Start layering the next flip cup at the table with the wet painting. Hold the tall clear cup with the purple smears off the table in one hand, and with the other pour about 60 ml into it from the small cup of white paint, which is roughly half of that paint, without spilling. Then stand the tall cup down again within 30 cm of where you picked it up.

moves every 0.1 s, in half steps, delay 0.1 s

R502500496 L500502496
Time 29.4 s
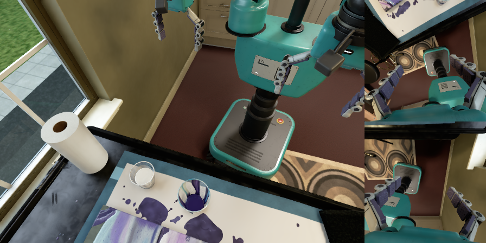C555 R493588386500600500416500555116e561491457 L561583319500600500416500555116e626493395

R500506496 L500506498
R500518496e504516506 L500518496e504514510
R500536496e504534506 L500538496e504532510
R500554496e504550504 L500556496e504548508
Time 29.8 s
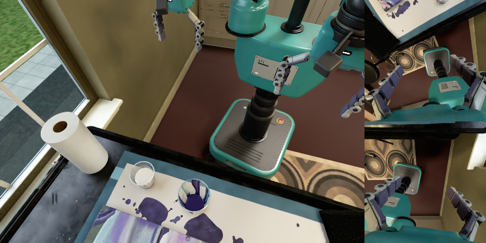C555 R493589386500600500416500555116e561491457 L561584319500600500416500555116e626493395

R500564496e502556504 L500566496e504554508
R500564498e502556504 L502566498e504554508
R500562498e504556504 L502562498e504554510
R502558498e504556506 L502558498e504554510
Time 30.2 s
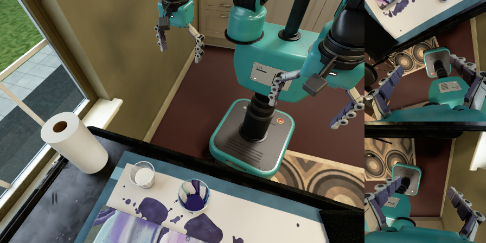C555 R493599386500600500416500555116e561500456 L561595319500600500416500555116e626502395

R502558496e504556506 L500558496e504554510
R502552496e506556506 L500554496e504554510
R500542496e508554510 L500542496e506552512
hold
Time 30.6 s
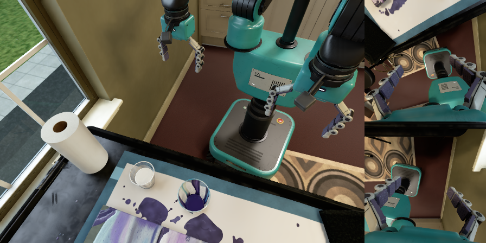C555 R493608386500600500416500555116e561509456 L561604319500600500416500555116e626511395

hold
hold
hold
hold
L500504496
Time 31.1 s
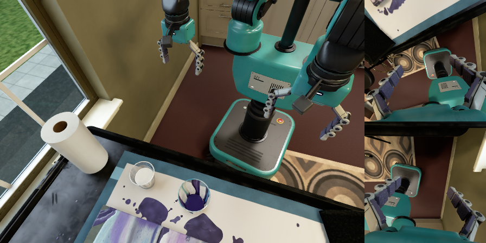C555 R493610386500600500416500555116e561513457 L561606319500600500416500555116e626515396

hold
R496506490498500502500 L494508494500502502500
R491514478496498502500 L486516490498504506500
R479524459488496506500 L471528481492510512500
R468534441480494511500 L457540473485516520500
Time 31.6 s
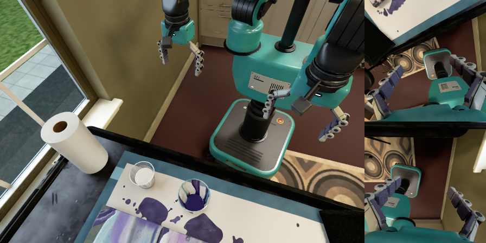C555 R493611385499600499416500555116e561513456 L561606318499600499417500556116e626515395

R460544429472494515500 L447548466479522525500
R456548423465492517500 L441552462477526531500
R454552419463490519500 L437556462475528533500
R455552415461490519500 L435556460475530535500
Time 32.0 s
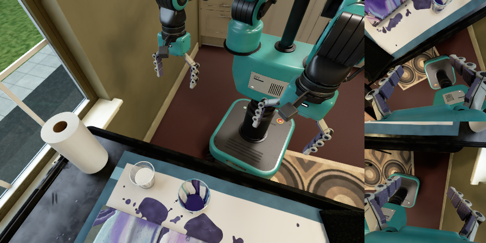C555 R487617375493599485414502551116e557514452 L553613314486599491424495565116e625516394

R455554415461490521500 L435558462475530535500
R453554415461492521500 L435558464475530535500
R454554417463492521500 L435558464473528535500
R454554417463492519500 L435558466473528535500
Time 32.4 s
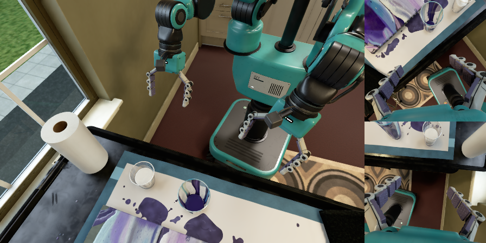C555 R480625363486593467412503547116e551515445 L543621309468593482435492576116e621517389

R456556417463490519500 L437558466475528535500
R456558417461490519500 L437558466475528533500
R458560417461490519500 L437560468475528533500
R460562419463492519500 L435562470475528533500
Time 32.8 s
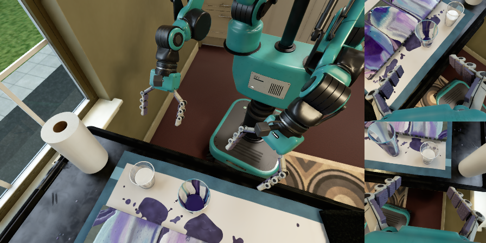C555 R472635348478581445409502541116e540520435 L531632303445580476452493587116e615522380

R462564421467492517500 L437562472477526531500
R466564425474494515500 L441560472481522525500
R474558435482496509500 L451552479487514518500
R481546451490498506500 L462542483494508510500
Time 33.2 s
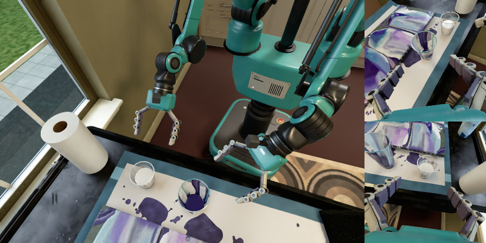C555 R466644337474568431407501537116e527530422 L522640299430567475465498594116e607531367

R491530470 L476528491
R496516484498498502500
hold
hold
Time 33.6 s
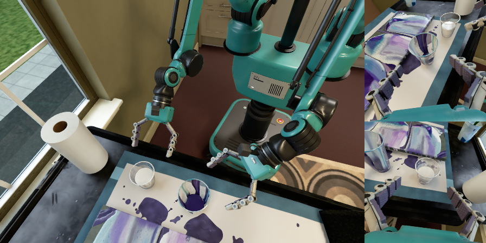C555 R463651329472562426406500535116e522537416 L515647297425562476470500595116e602537362

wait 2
L500502496
hold
R500502494 L500504492
hold
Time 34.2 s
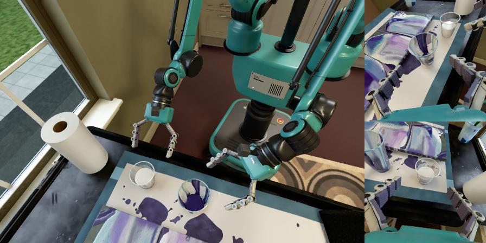C555 R463651329473562426406500535116e522537415 L515647297425562476470500595116e602537362

hold
hold
hold
R496510488500500500496 L490510496
R493522476500500500483 L478520491500500500491
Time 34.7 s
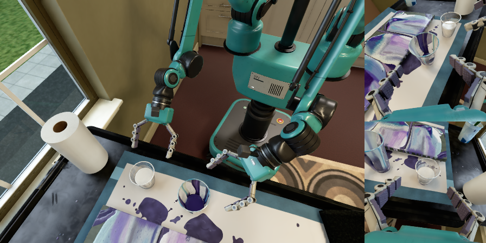C555 R463651328473562426406500535116e522537415 L515647296425562476470500595116e602537361

R485536460 L460536487
R478548445500500500482 L446548482
R476554437 L439554480
R476556435 L437556480
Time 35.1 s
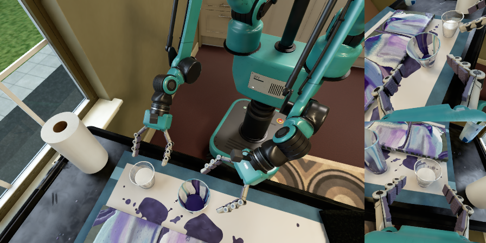C555 R462655325473561426406500535098e519542411 L511651295425562476470500595107e598542359

R480552439 L441550480
R482546447 L448546482
R485536460 L460534485
R491526470 L472526491
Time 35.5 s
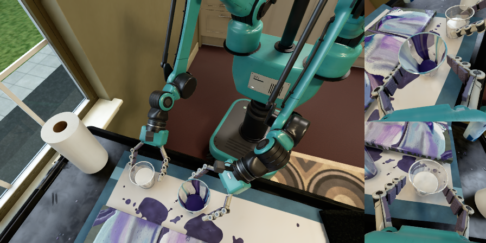C555 R458663315473561426406500535098e515551404 L501659292425562476470500595107e591550355

R495514482 L484514494
L494508496
hold
R500502496500500500477 L500502496500500500477
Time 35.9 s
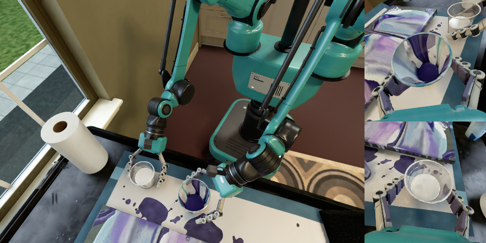C555 R456667310473561426406500535098e514555402 L496663291425562476470500595107e589554354

hold
hold
R502502498
R502502498502502500493 L502502498500500500493
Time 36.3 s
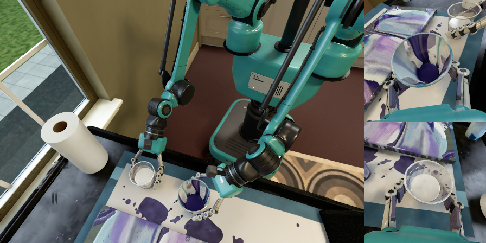C555 R456667310473561426406500535076e514555402 L496663291425562476470500595083e589554354

hold
hold
R500502498500500500500 L500502498500500500497
hold
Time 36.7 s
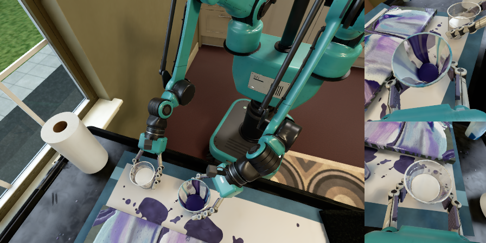C555 R456667310472562426406500535069e515555402 L496663291425562476470500595078e589554354

L500504498500500500490
hold
L500504496502500500505
L500504496
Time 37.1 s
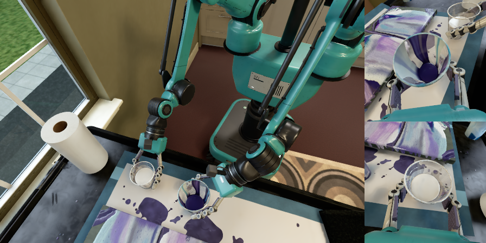C555 R456667310472562426406500535068e514555402 L496663291425562476470500595073e589554354

hold
L500502498500500500496
hold
hold
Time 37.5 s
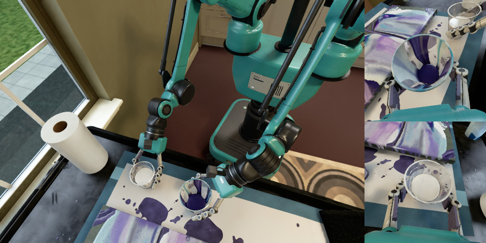C555 R456667310472562426406500535068e514555402 L496663291425562476470500595081e589554354

hold
hold
R502488498 L500496498
R502474498 L500488498
R504446496502496500500 L502474498500502500500
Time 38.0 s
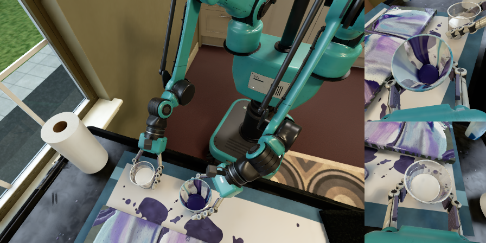C555 R456667310472562426406500535068e515555402 L496663291425562476470500595078e589554354

R506422496506492502500 L502464500
R512406496516484506500 L502456504500504500500
R516400494524476511500 L500454508500504500500
R522404493530468515500 L500458512500506502500
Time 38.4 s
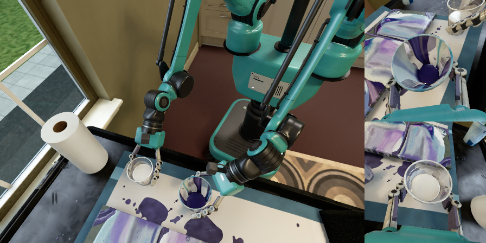C555 R456658310474563427406499533068e519546407 L496658291425562477471500596078e591550356

R526410491530466517500 L500466516
R530418491529464519500 L500478516500504502500
R534424489527462519500 L500488516500504500500
R540430487527462521500
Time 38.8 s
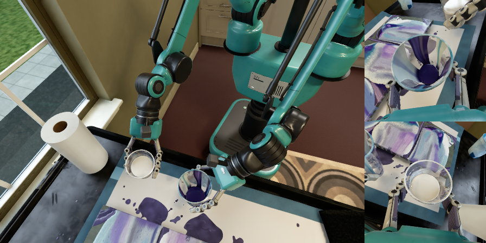C555 R460641309481574435402486512068e526536413 L496651294424561479473500596078e593546359

R547436483525462521500 L500498506
R551444481523460523500
R557452480521460523500 L500502500
R559462478519460525500
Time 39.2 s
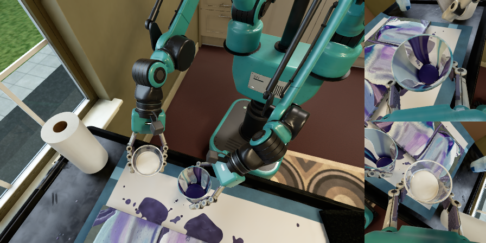C555 R467630307485581443404474488068e532531416 L496650296424562480475500597078e593544360

R561470478517460525500
R559480478515460522500
R553488480511462520500
R543494483510470516500
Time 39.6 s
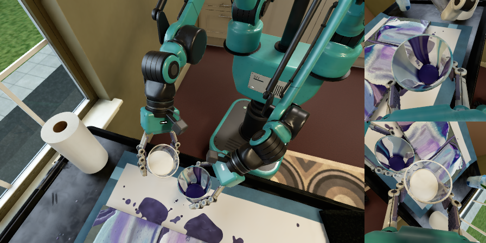C555 R476624305486584448413465466068e537529416 L496650296424562480475500597078e593545360

R530498487506480512500
R518500491504488506500
hold
hold
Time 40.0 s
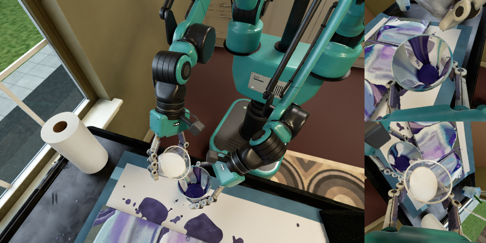C555 R483623302487586450423459450068e539529416 L496650296424562480475500597078e593545360

hold
hold
hold
hold
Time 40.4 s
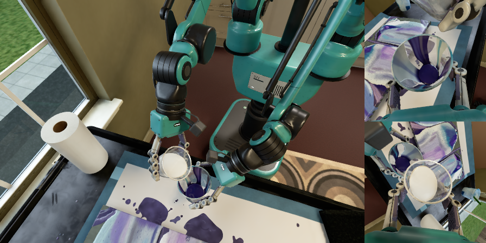C555 R483623302487586450424459449068e539529415 L496650296424562480475500597078e593545360

hold
hold
hold
L502502500
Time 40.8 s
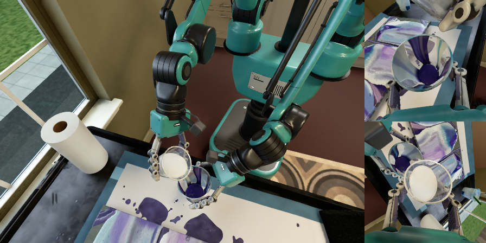C555 R483623302487586450424459450068e539529415 L496650296424562480475500597078e593545360

hold
hold
hold
hold
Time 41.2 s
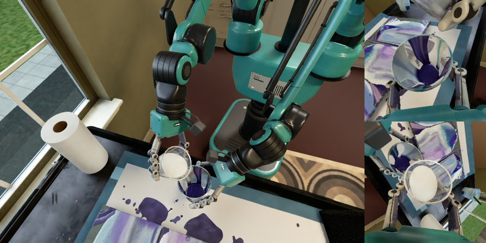C555 R483623302487586450424459450068e539529415 L496650296424562480475500597078e593544360

R500500494502494504500
R498500490504486508500
R496500484506476514500
R495502480505468518500
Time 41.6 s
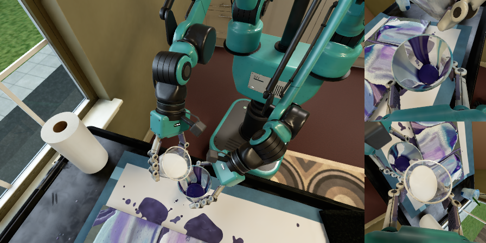C555 R483623302487586450425459448068e539529415 L496650296424562480475500597078e593544360

R495502476505462520500
R495500476505460522500
R497500474503460524500
R499500474503462524500
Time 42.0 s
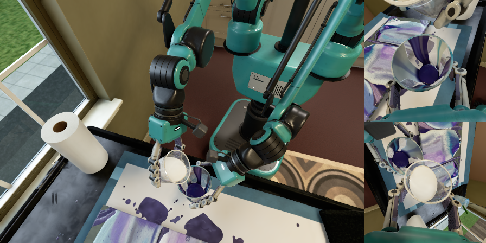C555 R482623299488586451440454435068e538531413 L496650296424562480475500597078e593544360

R501500474501462524500
R503500476499464524500
R503500476499466522500
R505502478497470522500
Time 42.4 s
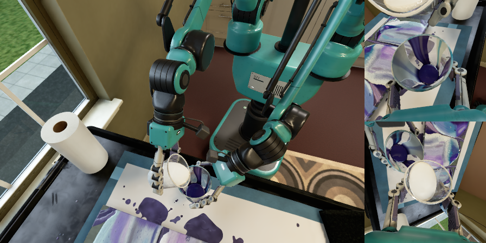C555 R482623295487585449465448422068e538532411 L496650296424562480475500597078e593544360

R505502480497472520500
R504502484497476518500
R504500486498480514500
R504500488498484512500
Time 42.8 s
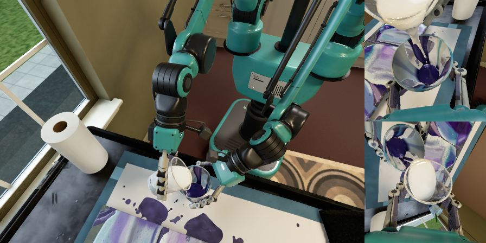C555 R482623292486583445485444419068e538532410 L496650296424562480475500597078e593544360

R504500490498488508500
R504500492498492506500
hold
hold
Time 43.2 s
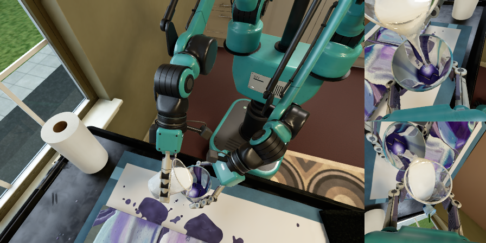C555 R483623291486581443494442419068e538532410 L496650296424562480475500597078e593544360

R500502498
R500502498
hold
hold
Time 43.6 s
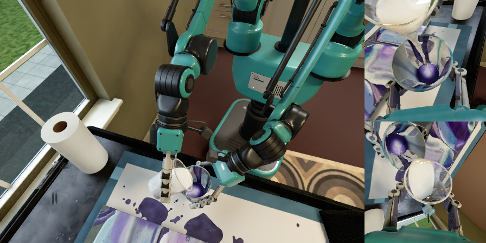C555 R483623291485581443495442419068e538532410 L496650296424562480475500597078e593544360

hold
hold
hold
hold
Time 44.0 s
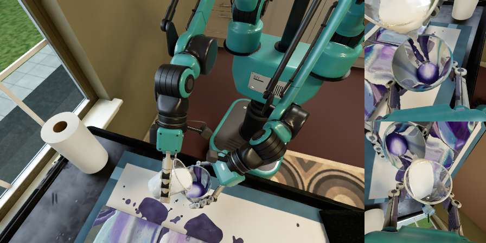C555 R483623291485581443495442419068e538532410 L496650296424562480475500597078e593544360

hold
hold
R500502500502506496500
R498502504502512490500
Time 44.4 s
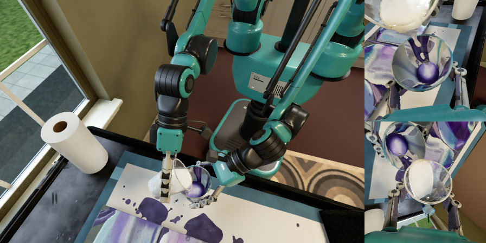C555 R483623291485581443495442419068e538532410 L496650296424562480475500597078e593544360

R496502510504522484500
R494502516505530478500
R495502520505538474500
R497500522503540472500
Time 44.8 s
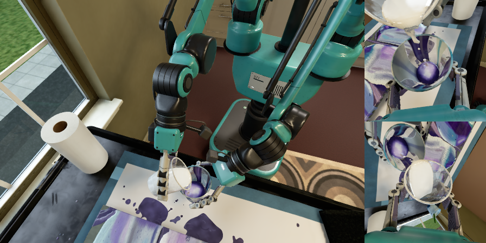C555 R482623292486583446483444419068e538532411 L496650296424562480475500597078e593544360

R499500522501542472500
R499502522501542474500
R501502524499542474500
R503502522497542476500
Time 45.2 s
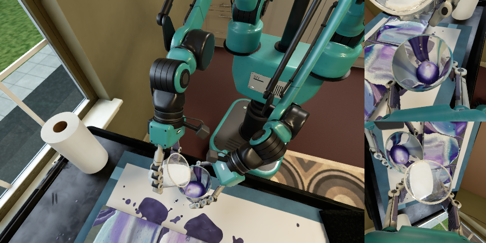C555 R482623296487585449459448425068e538531412 L496650296424562480475500597078e593544360

R503502518495542476500
R502502514495542476500
R496500510493542476500
R488502508491542476500
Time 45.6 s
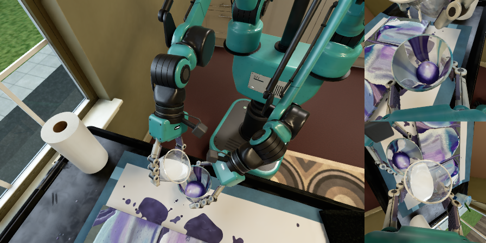C555 R482623300487586450433455440068e538530414 L496650296424562480475500597078e593544360

R478502507489542476500
R470504509489540478500
R462506511487540478500 L500500496
R458510513485540478500
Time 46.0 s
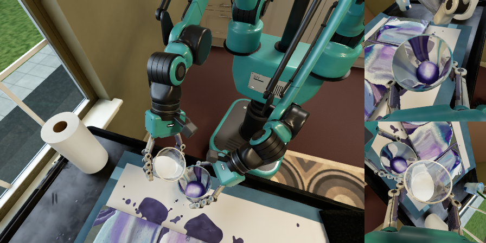C555 R480623302487585449417462458068e538529415 L496650296424562480475500597078e593544360

R452516515483540477500 L500500492
R452520515481538477500 L500502490
R449526517479538479500 L502504486502498500500
R454532515477538479500 L502506486
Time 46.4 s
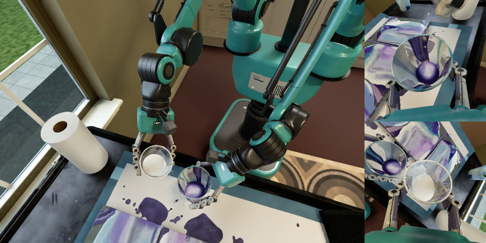C555 R473625304486582444406471481068e534530416 L496650296424562480475500597078e593545360

R454540515477538481500 L502508484500496500500
R458548513475536481500 L502512484
R462558513473536481500 L502518484500496500500
R466566513470534483500 L502522486
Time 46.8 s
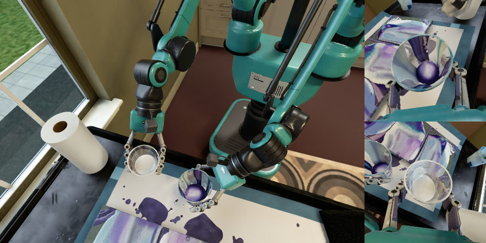C555 R464631307482575436402483508068e530532416 L496651293424562479473500596078e593546359

R470578511470532485500 L502528488500496500500
R474588509472528487500 L502530490500496500500
R480596507480522489500 L500532492
R484598506486516494500 L500532494
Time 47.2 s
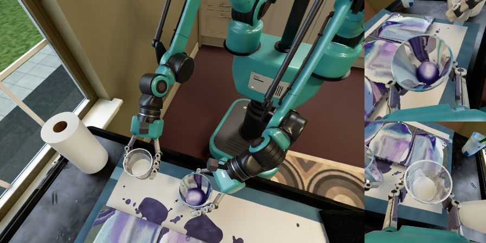C555 R459641309476566429404494526068e524538412 L496654292425562477471500596078e592548357

R490592504 L500532494500498500500
R494584502498504498500 L502528496
R498572500 L502524496
R498560498 L500520498
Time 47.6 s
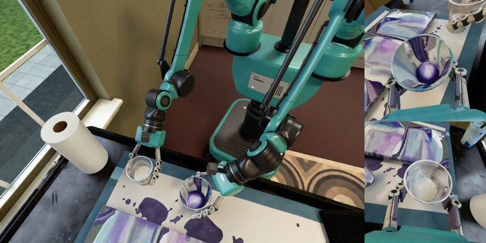C555 R456657310472561426406500535068e517548405 L496659291425561476470500595078e590552355

R500544498 L500516498
R500530498
hold
R502508498
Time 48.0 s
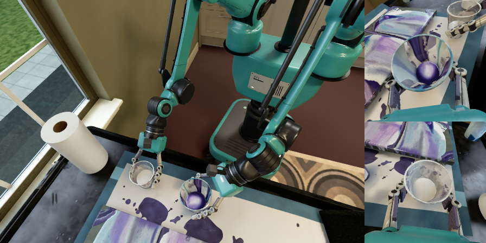C555 R456666310472561426406500535068e515554402 L496662291425561476470500595078e589554354

hold
hold
hold
hold
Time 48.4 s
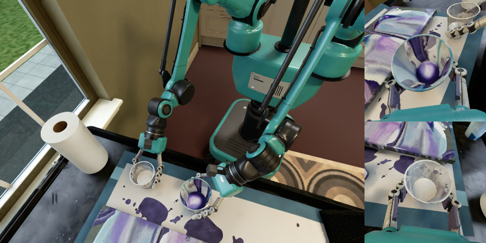C555 R456667310472561426406500535068e514555402 L496663291425562476470500595078e589554354

hold
hold
hold
hold
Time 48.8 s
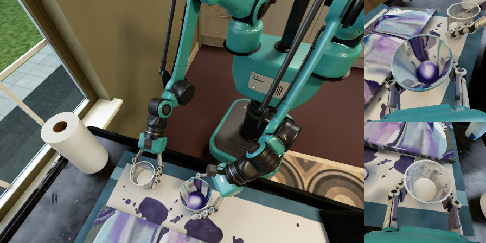C555 R456667310472562426406500535068e514555402 L496663291425562476470500595078e589554354

hold
R500502498500500500529 L500504496502500500529
hold
hold
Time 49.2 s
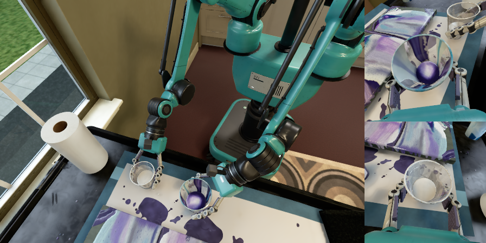C555 R456667310472561426406500535068e514555402 L496663291425562476470500595079e589554354

L502502498
hold
hold
R502498502 L506498498
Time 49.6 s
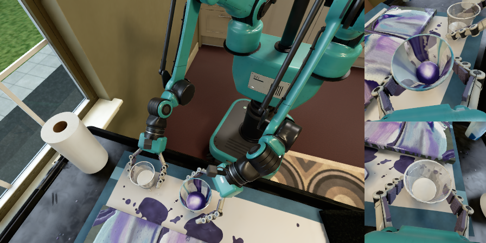C555 R456667310472561426406500535097e514555402 L496663291425562477470500595107e589554354

R506490510 L514490500
R511474524 L528476507
R519458543 L546458513
R524444557500500500505 L561444518500500500503
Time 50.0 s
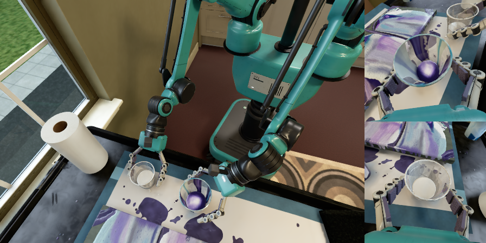C555 R456666311472561426406500535097e515553403 L497662291425562477470500595107e590552355

R528434569 L571434520
R530430573502500500519 L577430520500500500508
R530430573 L577430520
R526438563 L567438518
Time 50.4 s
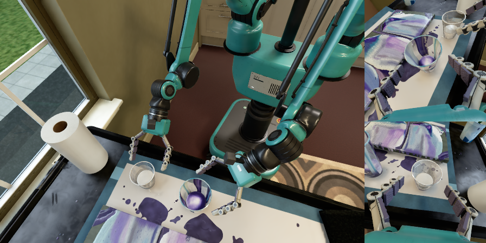C555 R460655323472561426406500535112e519542411 L509651295425562476470500595116e598541359

R521452549 L554452514
R513470530 L534470509
R508486514 L518486503
hold
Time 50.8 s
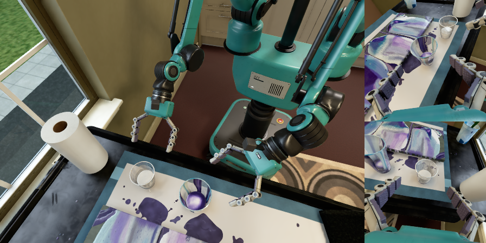C555 R464646332472562426406500535116e524533419 L518642298425562476470500595116e606533365

hold
hold
hold
hold
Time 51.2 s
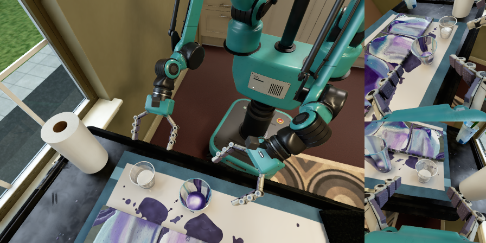C555 R464646333472562426406500535116e525532420 L519641298425562476470500595116e606532365

hold
hold
hold
hold
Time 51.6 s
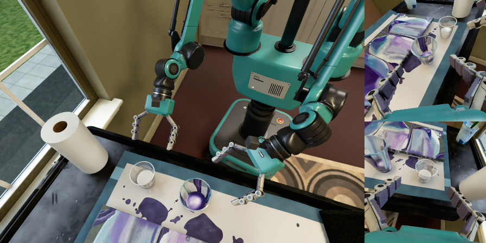C555 R464646333472562426406500535116e525532420 L519641298425562476470500595116e606532365

hold
hold
hold
hold
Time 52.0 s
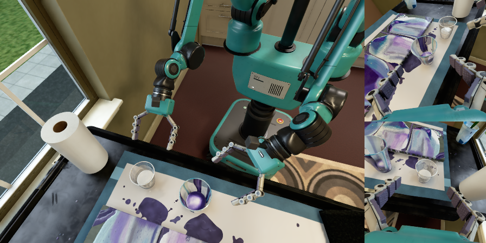C555 R464646333472562426406500535116e525532420 L519641298425562476470500595116e606532365

hold
hold
hold
hold
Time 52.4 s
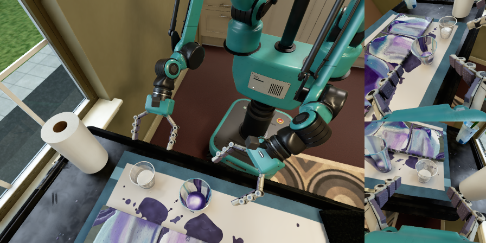C555 R464646333472562426406500535116e525532420 L519641298425562476470500595116e606532365

hold
hold
hold
hold
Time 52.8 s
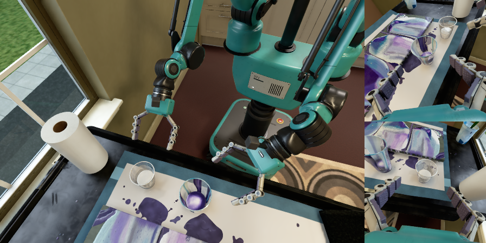C555 R464646333472562426406500535116e525532420 L519641298425562476470500595116e606532365

done
